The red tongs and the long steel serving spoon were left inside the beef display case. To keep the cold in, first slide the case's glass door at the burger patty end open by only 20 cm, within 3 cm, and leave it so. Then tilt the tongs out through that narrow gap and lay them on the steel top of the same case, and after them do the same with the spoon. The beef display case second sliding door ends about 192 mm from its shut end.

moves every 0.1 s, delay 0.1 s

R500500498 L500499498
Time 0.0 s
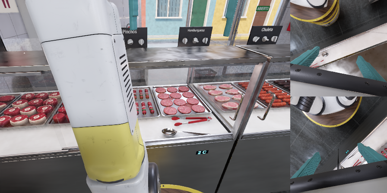C531 R558515334500600500413500549110e570487257 L477515379500600500413500549110e478488301

R500500499
R501501501
R502504504500500499500
R504508508500500498500
R506512513501500497500
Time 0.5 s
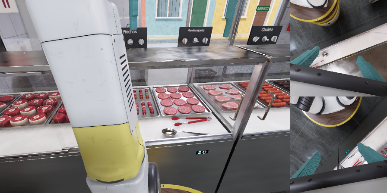C531 R559517336501600500413501549110e570487259 L477515379500600500413500549110e478488301

R508516516501499497500
R510519519500499497500
R513522522500499496500
R516525524501498495500e505502516 L500500499
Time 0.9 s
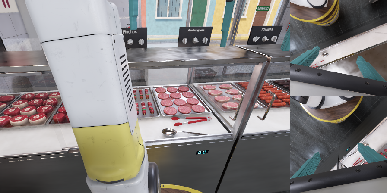C531 R563525344506600500413505548110e569488264 L477515379500600500413500549110e478488301

R519529525501497496500e508503517
R523534528501497496500e509504520
R524536528500496496500e509505520
R526537527501495496500e512505520
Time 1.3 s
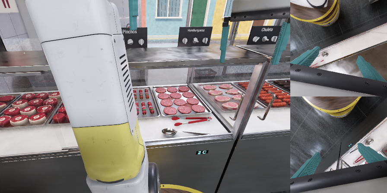C531 R572538357512599500411511544110e573489272 L477515379500600500413500549110e478488301

R528540526501494496500e515507519
R529542524501494497500e519508519
R530544523502493498500e522509517
R530544521502492499500e525510515
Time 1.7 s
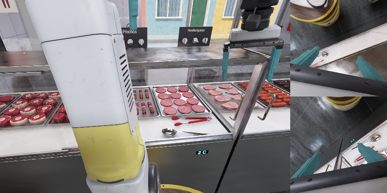C531 R584557368517599502408515536110e581493280 L477515379500600500413500549110e478488301

R529543518503491500500e527512513
R528543516504491501500e530513509
R527541514505491502500e532514507
R524538512505491502500e533515503
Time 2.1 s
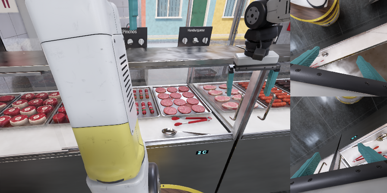C531 R597576377516598508404513524110e594498284 L477515379500600500413500549110e478488301

R522534511507491503500e533515500
R520530510508491503500e533516496
R518525508509491503500e533516493
R515521507509491504500e532517489
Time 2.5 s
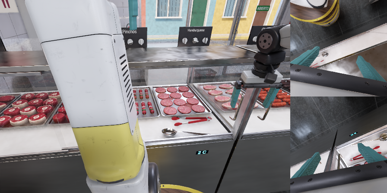C531 R607593382509597521401507510110e609505282 L477515379500600500413500549110e478488301

R513516506510492504500e531517487
R512511505511493503500e528516485
R511506504511493502500e525515483
R509503503510494502500e523515483
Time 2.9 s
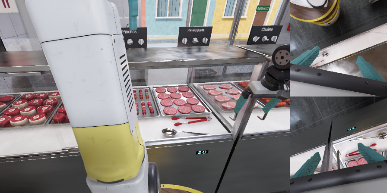C531 R612598385502594535400502500110e621512275 L477515379500600500413500549110e478488301

R508500503510495502500e521514483
R507498502510496502500e518513483
R506496501509497501500e515511485
R505495501508497501500
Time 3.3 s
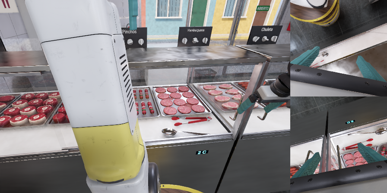C531 R616598386496587548400500493110e628517267 L477515379500600500413500549110e478488301

R504495501507497501500
R504495500505498500500
R502496499503499500500e506506494
R501498499502500500500
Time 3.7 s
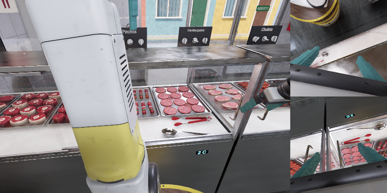C531 R618596387494583556401500489110e631519263 L477515379500600500413500549110e477488301

hold
hold
hold
hold
R499498498
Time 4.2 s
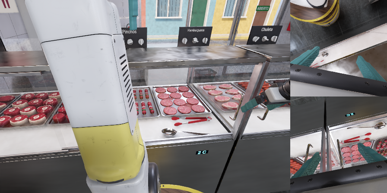C531 R618596387494582557401500489110e631519263 L477515379500600500413500549110e478488301

hold
hold
hold
R500503505500500500460
R499506511500499500460
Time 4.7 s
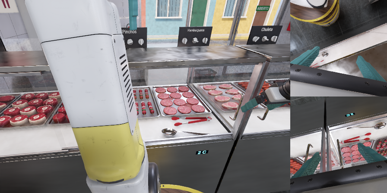C531 R618596387494582557401500489110e631519264 L477515379500600500413500549110e478488301

R498509518500499500460
R499512523
R499514526
R499514526501500500460
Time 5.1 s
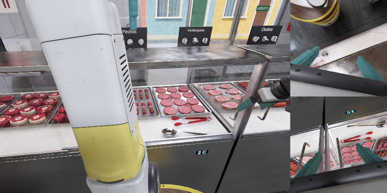C531 R618602397493582556401500488078e633524274 L477515379500600500413500549110e478488301

R498512524501500500462
R498511522e503515524
R497509520
R497508518
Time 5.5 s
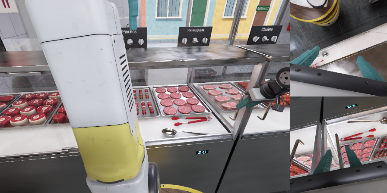C531 R617607408493582557401500488040e634530284 L477515379500600500413500549110e478488301

R497506515
R499505512
R499502507
hold
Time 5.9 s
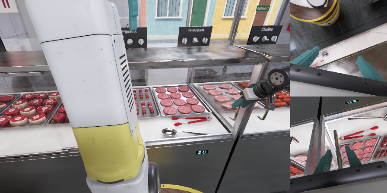C531 R616610414493582557401500488040e634532290 L477515379500600500413500549110e478488301

R499499499
R499499499500500500460
hold
hold
hold
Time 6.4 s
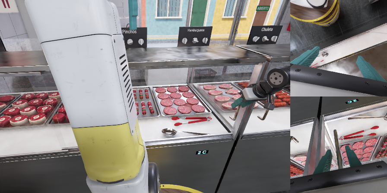C531 R616609414493582557401500488024e634532290 L477515379500600500413500549110e478488301

hold
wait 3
R494499498
R488499497
R478499495
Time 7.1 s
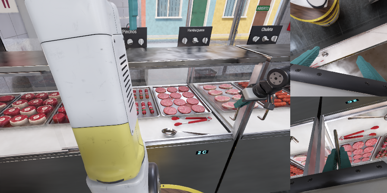C531 R616609414493582557401500488011e633532290 L477515379500600500413500549110e478488301

R468499494
R461499493e487488506
R457499493e486488507
R455499492
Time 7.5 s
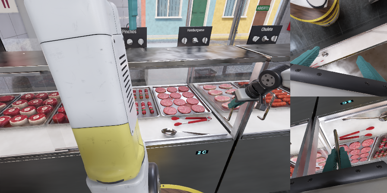C531 R602609412494582557401500489011e627525292 L477515378500600500413500549110e477488300

R454499492
R454499492
R454499492
R454499492e481491511
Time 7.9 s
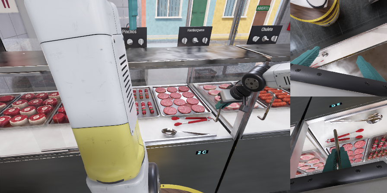C531 R587609410494582558401500489012e618518295 L477515378500600500413500549110e477488300

R455499492e483493511
R459499492e484494510
R465499493e486496509
R473499494e490498508
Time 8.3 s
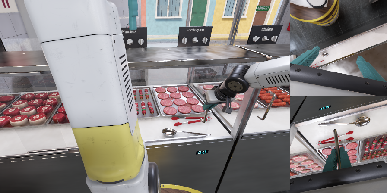C531 R571609408494582558401500489012e610514299 L477515379500600500413500549110e477488300

R480499494e494499506
R487499495
hold
hold
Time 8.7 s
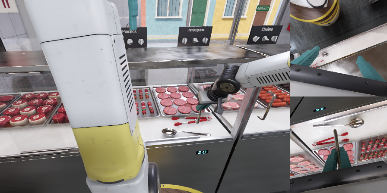C531 R566609408494582557401500489011e608514300 L477515379500600500413500549110e477488300

hold
R500499499500500500500
hold
hold
hold
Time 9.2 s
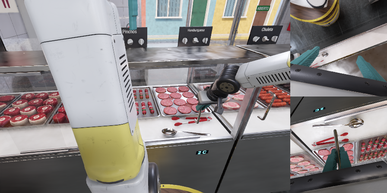C531 R566609408494582557401500489012e609514300 L477515379500600500413500549110e478488301

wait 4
R500499499500500500524
hold
hold
hold
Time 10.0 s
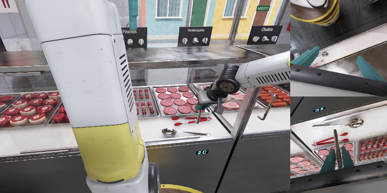C531 R566609408494582557401500489035e609514300 L477515379500600500413500549110e478488301

hold
hold
R500500497500499500483
R499502488500496499500
R499504480499494498500
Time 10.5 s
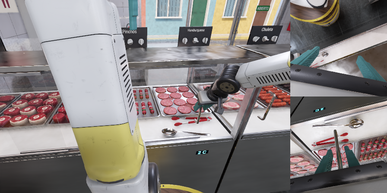C531 R566610406493582557401500487030e609513299 L477515379500600500413500549110e478488301

R503506478499493497500
R507508481500491497500
R511510486500489496500
R513511492499488495500
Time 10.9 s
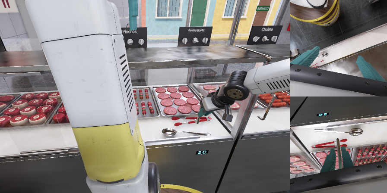C531 R570614398489583555405507471019e612513294 L477515379500600500413500549110e478488301

R514513497499486494500
R515514500499485494500
R516514504500485494500
R516515508500484494500e526532508
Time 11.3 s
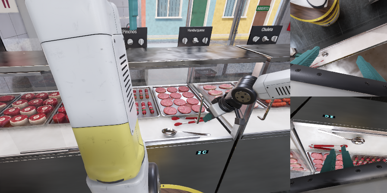C531 R575620399485585551413513453019e622521295 L477515379500600500413500549110e478488301

R517517512500483493500e526536511
R516517514500483493500
R515517517500483493500
R514517519500483493500
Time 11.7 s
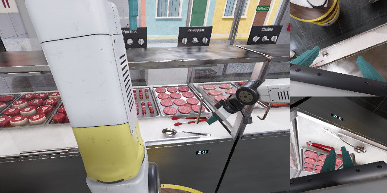C531 R583627405481587546430521432019e631536300 L477515379500600500413500549110e478488301

R513518521500483493500
R511518523500483493500
R509517525500483493500
R507517526501483493500
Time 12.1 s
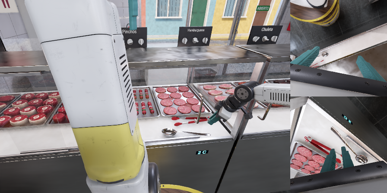C531 R588636416478589540452526416019e633551309 L477515379500600500413500549110e478488301

R505516527501483492500e492533527
R502516528501483492500
R499516528501483493500
R496515527501484493500
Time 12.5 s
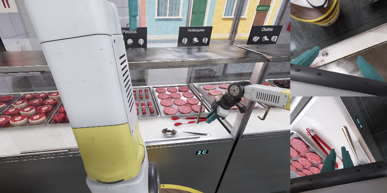C531 R589643428478591535479530407019e628565321 L477515379500600500413500549110e478488300

R494514527501485492500
R493513526501486493500
R492512524500487494500
R491511522501488494500
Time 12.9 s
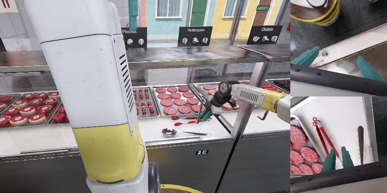C531 R586650440480593530503531405019e615573334 L477515379500600500413500549110e478488300

R491509520501490494500
R492508517501492495500
R493506513501493496500
R495504508501495497500
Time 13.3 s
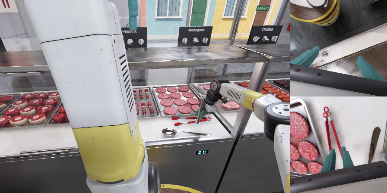C531 R583654448482594528519531407019e603579342 L477515379500600500413500549110e478488300

R497501504
R500499500
R501499498500500500500
hold
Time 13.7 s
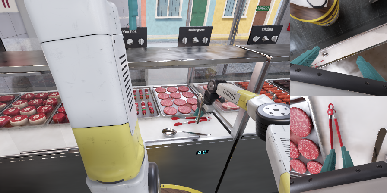C531 R582655449483595527521531407019e601580343 L477515378500600500413500549110e478488300

hold
R499503499
R499508499
R499514499
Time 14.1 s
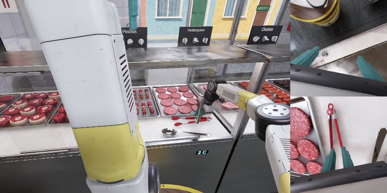C531 R582656449483595527521531407019e600581343 L477515379500600500413500549110e478488300

R499517499
R499515499
R499510499
R500505499
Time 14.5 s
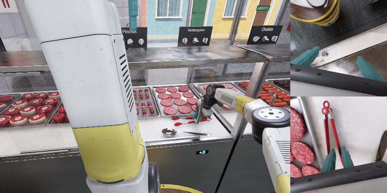C531 R581663450483595527521531407019e599584344 L477515379500600500413500549110e478488300

hold
hold
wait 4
R500498498
hold
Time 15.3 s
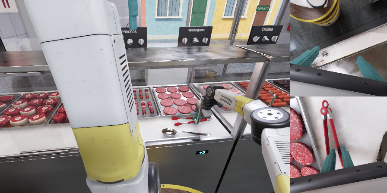C531 R581663450483595527521531407019e599585344 L477515379500600500413500549110e478488300

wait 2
R500500499
R500502498
R500503498
R500504498
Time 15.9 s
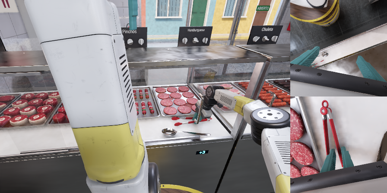C531 R581664450483595527521531407019e599585344 L477515379500600500413500549110e478488300

R500504499
R500499498
hold
R500499499
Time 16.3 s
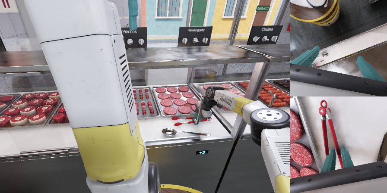C531 R581665450483595527521531407019e599585344 L477515379500600500413500549110e478488300

hold
hold
hold
R500499499500500500481
hold
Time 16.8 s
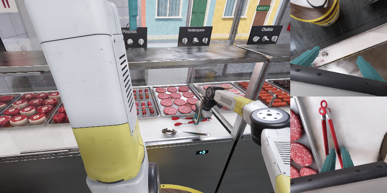C531 R582665450483595527521530407019e599585344 L477515379500600500413500549110e478488300

hold
hold
hold
R499499499
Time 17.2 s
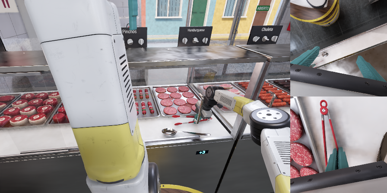C531 R582665450483595527521530407003e599585344 L477515379500600500413500549110e478488300

hold
hold
hold
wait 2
R501496498
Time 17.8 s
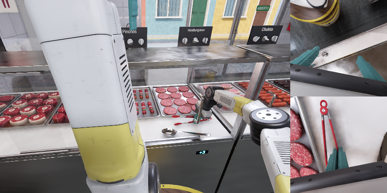C531 R581665450483595527521530407003e599585344 L477515379500600500413500549110e478488300

R501492498
R501487497
R500484497
R501485497
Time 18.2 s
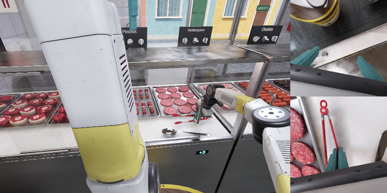C531 R582660449483595527521530407003e600582343 L477515378500600500413500549110e478488300

R500487498
R500492498
hold
hold
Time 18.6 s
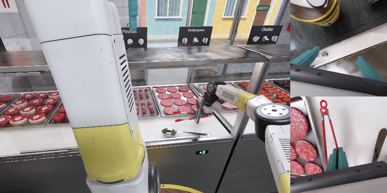C531 R582657449483595527521530407003e601580343 L477515379500600500413500549110e478488300

R501496495501502502500
R502493491501505505500
R504490487501507507500
R504488484501509509500
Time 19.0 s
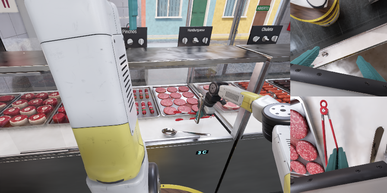C531 R582655446479593529513532406003e608578339 L477515378500600500413500549110e478488300

R505485481501511510500
R506483479501512511500
R508481478501512512500e533493473
R510479476500513513500e533494471
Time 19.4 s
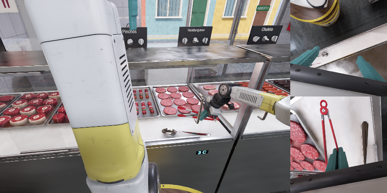C531 R585648438471589536491534407003e622572328 L477515378500600500413500549110e478488300

R512477475500514513500e531492469
R514476475501514512500
R517475475501513512500
R519474474500512511500
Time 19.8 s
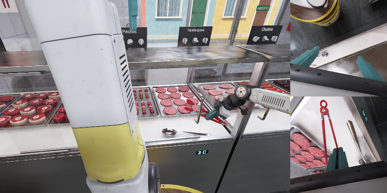C531 R591638427463582544465531412003e636567312 L477515378500600500413500549110e478488300

R522473474500511510500
R524472474500511508500
R526470475500509507500
R526469475500507505500e513490467
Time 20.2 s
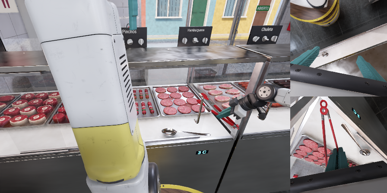C531 R602626416461577550447526419003e644559296 L477515379500600500413500549110e477488300

R525469473499506504500e511490468
R522469471499504502500e508487469
R516468469
R510467468
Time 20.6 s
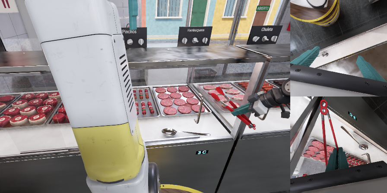C531 R611612404462576552441523423003e648553281 L477515379500600500413500549110e477488301

R503466466500497498500
R498466466500495497500
R492465467500495496500
R486464468500494496500
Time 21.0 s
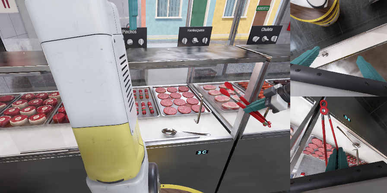C531 R611598389463578550446526420003e646542267 L477515379500600500413500549110e477488301

R481463471500492495500e492481483
R478462475499492494500e491481489
R474461481499492494500
R470460486500491494500
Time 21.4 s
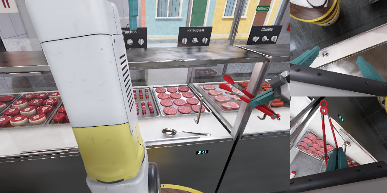C531 R602581378464582545458529414003e641532261 L477515379500600500413500549110e477488301

R467460492500491493500
R465461497499491493500
R464462503499491493500
R463463507499492493500
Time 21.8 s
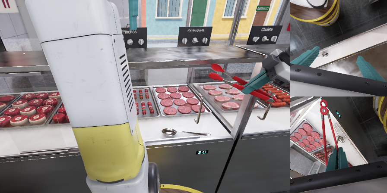C531 R587564377468586539473532409003e633521267 L477515379500600500413500549110e478488301

R461465511499493493500
R460468515499493493500
R461471519499492493500e470488543
R461473522499493493500e468492546
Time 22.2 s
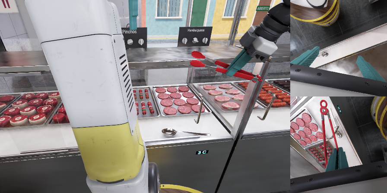C531 R570550384473590533488531406003e620513282 L477515379500600500413500549110e478488301

R461477525499494493500e464494548
R462479526499494493500e461498548
R463483526499494493500e459502548
R464487526499495494500
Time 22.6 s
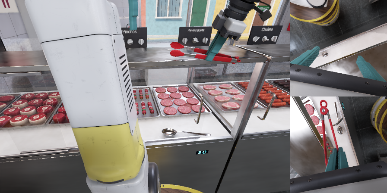C531 R554542396480594528500529404003e603512303 L477515379500600500413500549110e478488301

R466491526499495495500
R468495525499495496500
R472500522499496496500
R476504519500497497500
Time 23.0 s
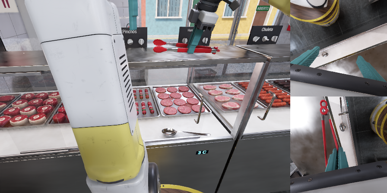C531 R540540407485596524509525404003e583516320 L477515379500600500413500549110e478488300

R481508515500498498500
R487509511500498499500
R493506505500499500500
hold
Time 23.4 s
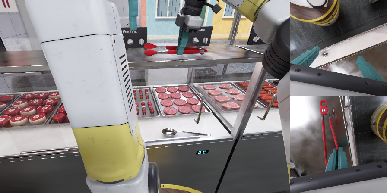C531 R534543413487596523512524404003e574519326 L477515379500600500413500549110e478488300

hold
hold
hold
R500501498
R500503498
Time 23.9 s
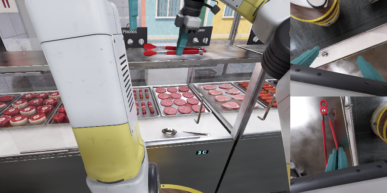C531 R534544413486596523512525404003e575519326 L477515379500600500413500549110e478488300

R501504498
R501505498
R501505498
R500504498
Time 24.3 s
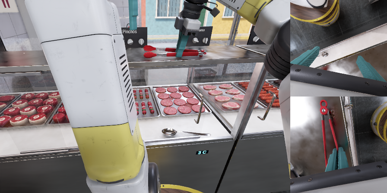C531 R534546413487596523512525404003e577519325 L477515379500600500413500549110e478488300

R500499498
hold
hold
R501499498
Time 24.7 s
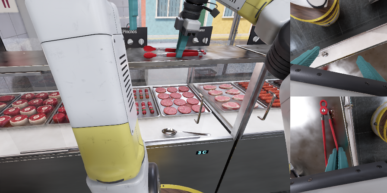C531 R534546413487596523512525404003e576519325 L477516379500600500413500549110e478488301

hold
hold
R500499499500500500510
hold
R500499498
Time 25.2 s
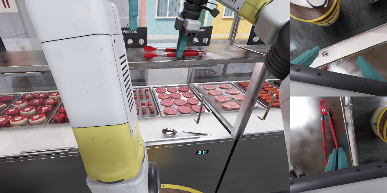C531 R534546413487596523512524404003e576519326 L477515379500600500413500549110e478488301

hold
hold
hold
R501499498500500500509
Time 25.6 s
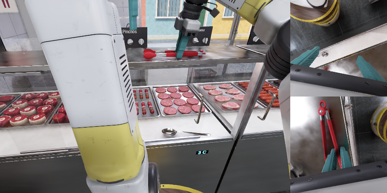C531 R534546413487596523512525404013e576519326 L477515379500600500413500549110e478488300

hold
R500499498
hold
hold
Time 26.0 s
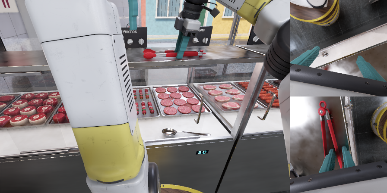C531 R534546413487596523512524404022e576519326 L477515379500600500413500549110e478488301

R501498498
R501494498
R501489498
R501489493
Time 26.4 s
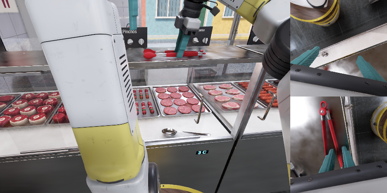C531 R534543413487596523512524404022e574519326 L477515379500600500413500549110e478488300

R502492485
R506495477501500501500
R510498473
R514504472500500502500
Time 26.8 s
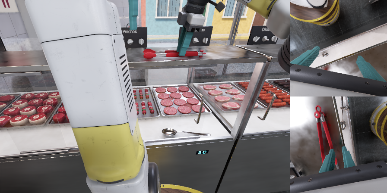C531 R537541405486596524512525404022e583514318 L477515378500600500413500549110e478488300

R516510473
R519517475499500502500e536497476
R522524478e536501477
R525530482500501502500e535503478
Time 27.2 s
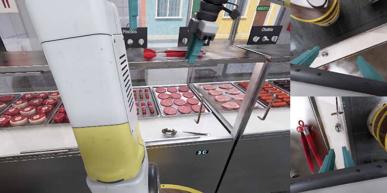C531 R544549394484596523511525404022e598512307 L477515379500600500413500549110e478488301

R525535485500501502500
R526539489499500502478
R526542492499500502500
R526544495499500502500
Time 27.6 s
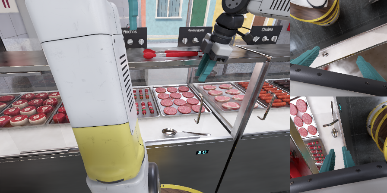C531 R557569390481595523509525404006e611514298 L477515379500600500413500549110e478488301

R526546498499500502500e526520497
R525547500499500502500e525523501
R524547502499501502500e522523503
R523546504498501502500
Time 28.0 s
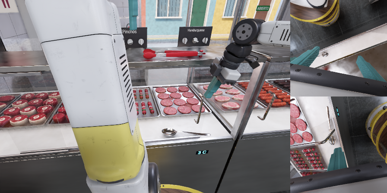C531 R567587390478595522508524403000e622523297 L477515379500600500413500549110e478488301

R522547506498500502500
R520547508498500502500
R520547510498500502500
R519547512498500502500e513534516
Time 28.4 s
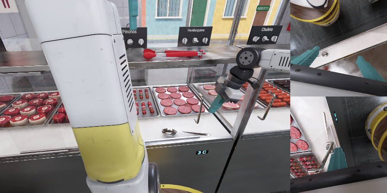C531 R576609394475595518507521402000e629535302 L477515379500600500413500549110e478488301

R518546514497500501500e510536519
R516545516497499501500
R514544518497499502500
R512542520496499502500
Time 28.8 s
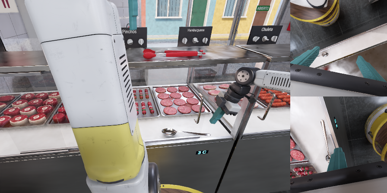C531 R583629401472595513508516402000e632550310 L477515379500600500413500549110e478488300

R510538522495499501500
R506533524495499501500
R502529525495499501500
R499524525495499501500
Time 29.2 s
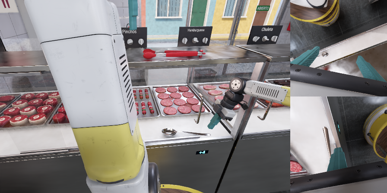C531 R586645412469595504509507401000e625565324 L477515379500600500413500549110e478488300

R496519524496499501500
R495515520496498501500
R495511516496498502500
R496506510
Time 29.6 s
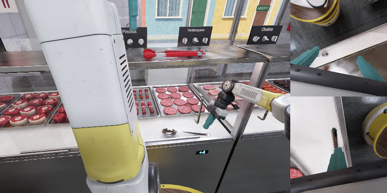C531 R585652421466594496512500401000e612576337 L477515379500600500413500549110e478488300

R499502504
hold
R500499499500500500500
hold
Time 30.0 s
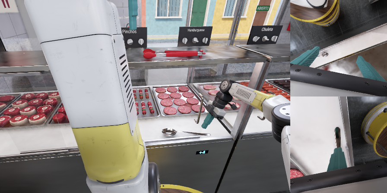C531 R584653423466594496512500401000e610577338 L477515378500600500413500549110e478488300

hold
R500504498
R499510497
R498516496
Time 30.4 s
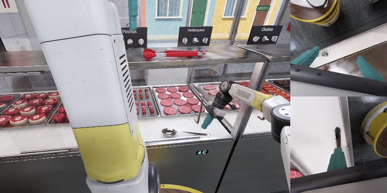C531 R584656422466594496512500401000e610578338 L477515379500600500413500549110e478488300

R498519496e501515500
R499517497
R499513498
R499510499
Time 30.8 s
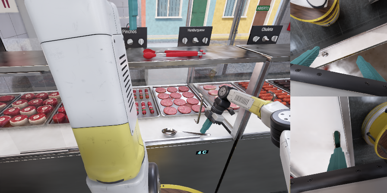C531 R583663422466594496512500401000e611583338 L477515379500600500413500549110e478488300

R499508499
hold
R500502498
hold
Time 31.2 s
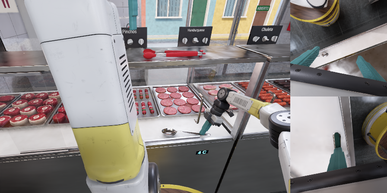C531 R583665422466594496512500401000e610584338 L477515379500600500413500549110e478488300

hold
R502502499500501498500
R504502499500502496500
R507502499500503494500
R510502498500503493500
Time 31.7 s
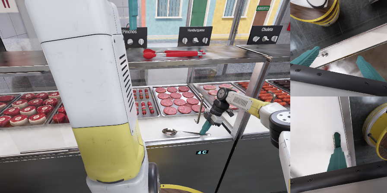C531 R584665422469595497510500401000e610582338 L477515379500600500413500549110e478488301

R511503499500504492500
R512503499500505491500
R512503499500504491500
R514503500500504491500
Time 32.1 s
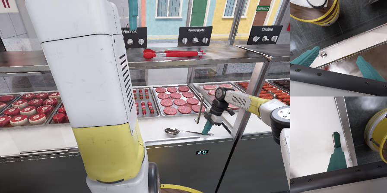C531 R589665422481598498504499400000e610578338 L477515379500600500413500549110e478488301

R515503501500505491500
R515503500500505491500
R517502500501504491500
R520503500501504491500
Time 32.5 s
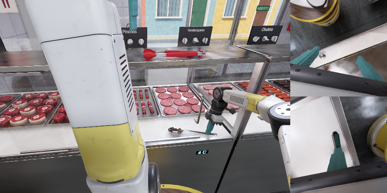C531 R595665423493600499497499400000e608575339 L477515379500600500413500549110e478488301

R521503501501505491500
R520503501501505491500
R518503500501505491500
R515503500501504491500
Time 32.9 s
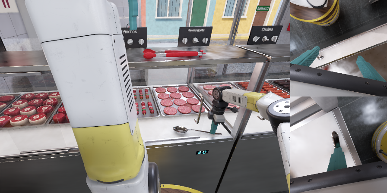C531 R603665425507600501489502401000e607573340 L477515379500600500413500549110e478488301

R512503500501503492500
R509503499501502495500
R506503499500501497500
hold
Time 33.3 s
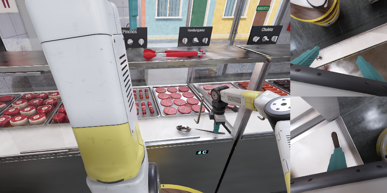C531 R607665425514599502487504401000e606572340 L477515379500600500413500549110e478488301

hold
R501499498e502504500
R500495498
R497490498501500502500
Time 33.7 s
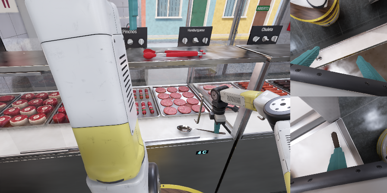C531 R607664425515599502486504401000e606572340 L477515379500600500413500549110e478488301

R493486499502499505523
R489487499502498507500
R485488499502498509500
R481490499503498512500
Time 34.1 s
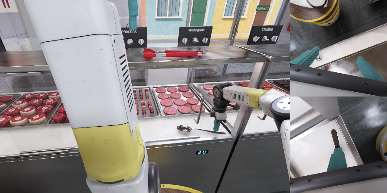C531 R603660425507600504488505401019e609569337 L477515379500600500413500549110e478488300

R480492499503497513500
R478493499503496514500
R477494499503497515500
R477495498503497516500
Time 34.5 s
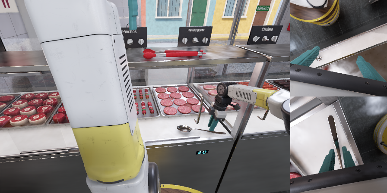C531 R594656425487599509491507401023e615570334 L477515379500600500413500549110e478488300

R477496498504496516500
R479497499504496515500
R480497499503497514500
R482497498502497513500e507521496
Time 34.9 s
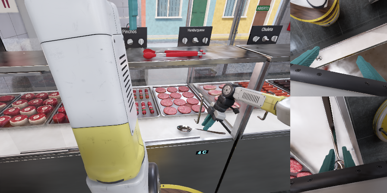C531 R584655425464593512495511401023e620576331 L477515379500600500413500549110e478488300

R485498498502497512500
R489498498502498510500
R492498498502499507500
R496499499501499504500
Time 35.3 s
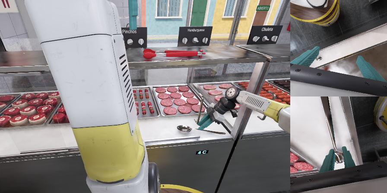C531 R578654425449585514496514401023e623582329 L477515379500600500413500549110e478488300

R499499499
R499499499
hold
hold
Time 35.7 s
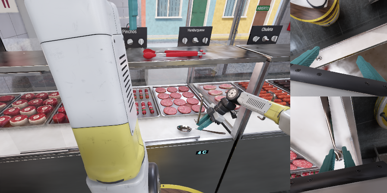C531 R578654425447584513497514401023e622583329 L477515379500600500413500549110e478488300

hold
hold
R499500499
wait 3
R502499501501502499500
R505500503502504497500
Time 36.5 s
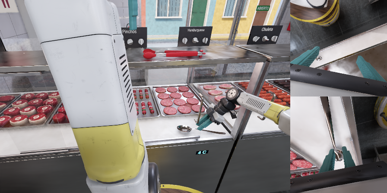C531 R578654426448584514495514401023e623583329 L477515379500600500413500549110e478488300

R506502505502505495500
R505506508502506495500
R501514506501504497500
R498519502
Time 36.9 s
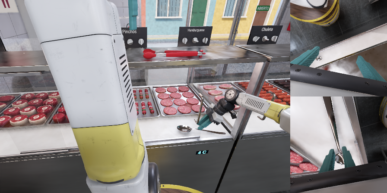C531 R579659429455587520489517402023e622581329 L477515379500600500413500549110e478488300

R497518500
R498513500
R499507499
hold
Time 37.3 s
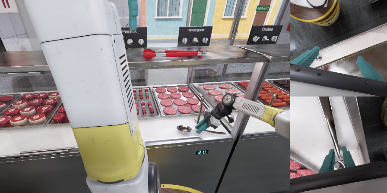C531 R579664429455587520489517402023e621585330 L477515379500600500413500549110e478488300

hold
R500499499501500500477
hold
hold
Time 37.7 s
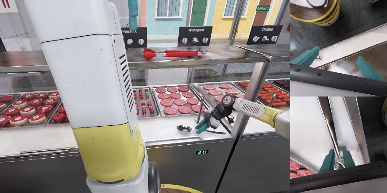C531 R579664429455587521489518402023e622585330 L477515379500600500413500549110e478488300

hold
hold
hold
hold
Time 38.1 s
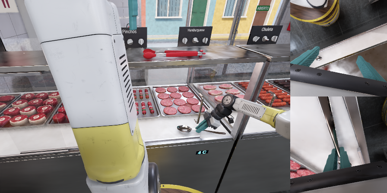C531 R579664429455587521489518402010e622585330 L477515379500600500413500549110e478488300

hold
R500498499
R501495499
R501491499
R501487498
R502484498
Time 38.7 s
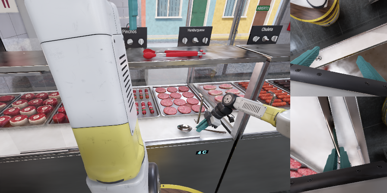C531 R579661429455587520489518402010e622583329 L477515379500600500413500549110e478488300

R502485498
R501489498
R501493499
hold
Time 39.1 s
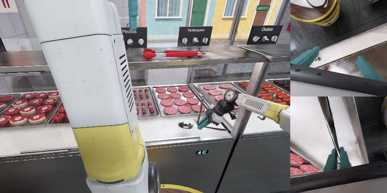C531 R580657429455587520489517402010e623580329 L477515379500600500413500549110e478488300

hold
hold
R503497496499505499500e504498496
R507494492499509497500e508489492
R511491490499512494500e509478490
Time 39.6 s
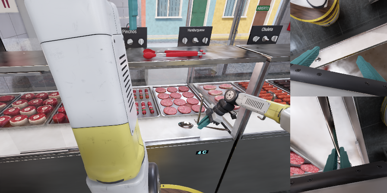C531 R581656428457588522484517403010e625577327 L477515379500600500413500549110e478488300

R514490488498513492500
R518487489499513489500
R522485490500512487500
R524482491500511486500
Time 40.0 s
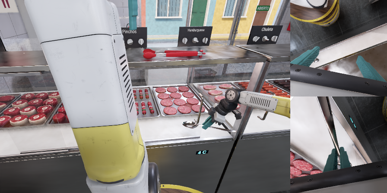C531 R589651423478594528467520408010e626561322 L477515379500600500413500549110e478488300

R526479492499510485500
R526475490500508485500
R524472487501506486500e490467491
R522469483501505488500e493469487
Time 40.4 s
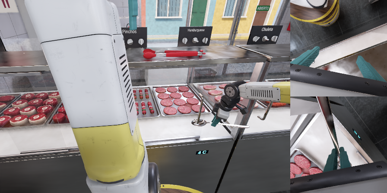C531 R599642419500596529461527412010e621544319 L477515379500600500413500549110e478488300

R519466480500503490500e494469483
R515461477501501492500e496468479
R512458476501500494500
R508456476501499497500
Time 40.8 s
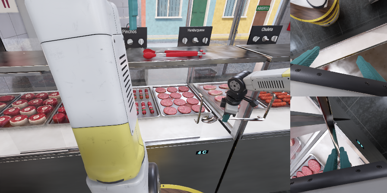C531 R607627411515594531462534414010e619529309 L477515379500600500413500549110e478488300

R505454476501498499500
R502452476501498500500
R500451477501497501500e499478468
R497451478501496502500e500481468
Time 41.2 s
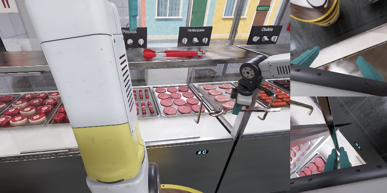C531 R609606401516593533465536414010e617517294 L477515379500600500413500549110e478488301

R496450479501495504500e498483469
R493449481502495505500e498485470
R491449483502494505500e498488473
R490448485502494506500e498491478
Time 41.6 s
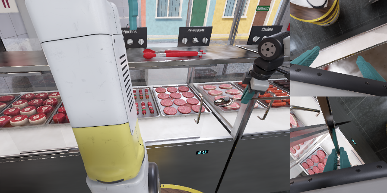C531 R606582391508593536470537412010e615509280 L477515379500600500413500549110e478488301

R488448487502494507500e499494482
R487448489502494508500e500497488
R485449492502494508500e500499494
R483451497502495508500e501501502
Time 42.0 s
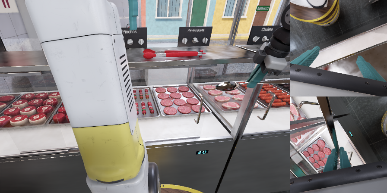C531 R601562387496592539474536411010e614506273 L477515379500600500413500549110e478488301

R482453502502495508500
R481457507502495508500
R480461512502496507500
R479466518502497507500
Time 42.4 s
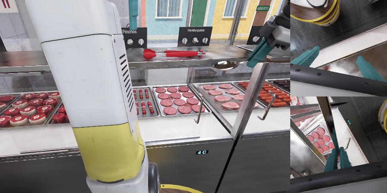C531 R593543389483590540476536410010e613507279 L477515379500600500413500549110e478488301

R477471524503497507500
R477477529503498506500
R477483533502499505500
R476490536502499505500
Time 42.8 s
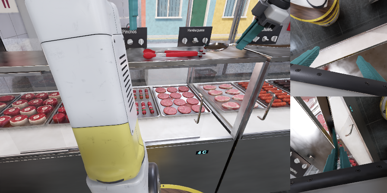C531 R584531401472587542476536410010e609511296 L477515379500600500413500549110e478488301

R476495538502499504500
R477500538502500504500
R477506537502501503500
R478510535502501502500
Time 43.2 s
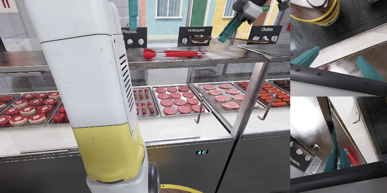C531 R573530418467584543475536410010e598518314 L477515379500600500413500549110e478488300

R480513531502501502500
R482517525
R484518518501500501500
R486517510501500501500e503510508
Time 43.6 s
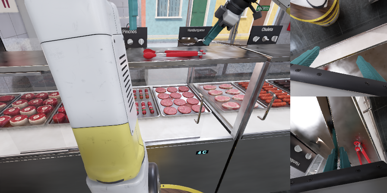C531 R565537431465583545473537411010e591523324 L477515379500600500413500549110e478488300

R489516504
R495511500
R499507499
R500504498500500501500
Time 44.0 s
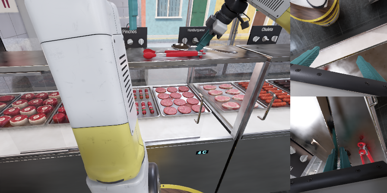C531 R561544434465582545473537411010e594525324 L477515379500600500413500549110e478488300

R500503498
hold
hold
hold
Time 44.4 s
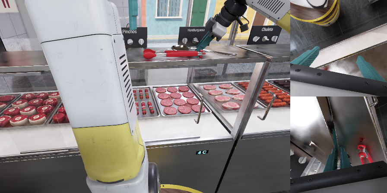C531 R561545434464582545473537411010e595525323 L477515379500600500413500549110e478488300

hold
R501499497
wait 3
R500499498500500500510
R500498498500500500517
R500497498
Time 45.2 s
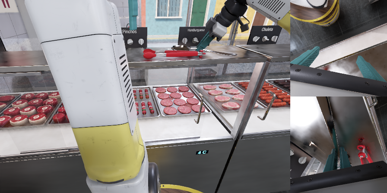C531 R561545434465582545473537411010e595525323 L477515379500600500413500549110e478488300

R500496498
R500496498
R501497498
R502493497
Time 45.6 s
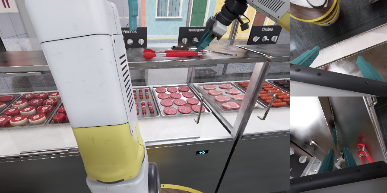C531 R561544434465582545473537411027e594525323 L477515379500600500413500549110e478488300

R503488495
R504481492
R506477488501500500524
R511478478
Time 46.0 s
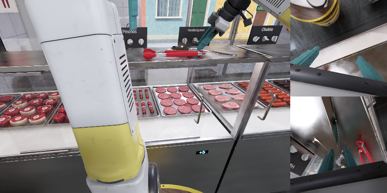C531 R562538432464582545473537411027e592523323 L477515379500600500413500549110e478488300

R516481469500500500540
R518483464500500500540
R517486463500500500540
R515489467500500500540e520491473
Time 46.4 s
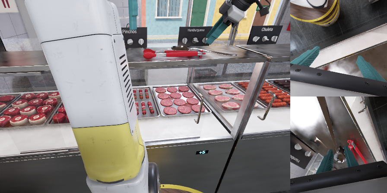C531 R569530419465582546472538412054e602515308 L477515379500600500413500549110e478488301

R512491472499500500536
R509494480
R506496486
R503497492
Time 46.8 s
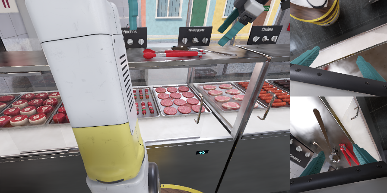C531 R574526408465582545472537411100e607513300 L477515379500600500413500549110e478488301

hold
hold
hold
hold
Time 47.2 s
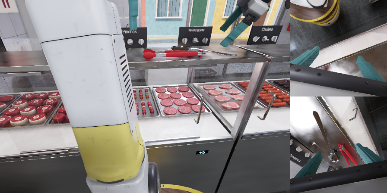C531 R574526408465582545472537411100e607512300 L477515379500600500413500549110e478488301

hold
hold
hold
hold
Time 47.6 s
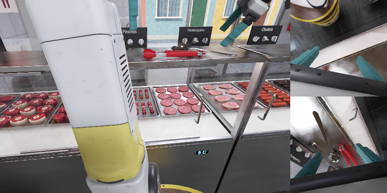C531 R574526408465582545472537411100e607512300 L477515379500600500413500549110e478488301

hold
hold
hold
hold
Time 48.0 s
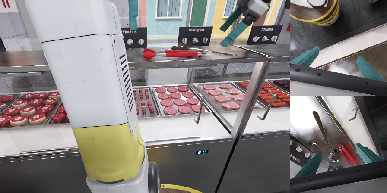C531 R574526408465582545472537411100e607512300 L477515379500600500413500549110e478488301

done
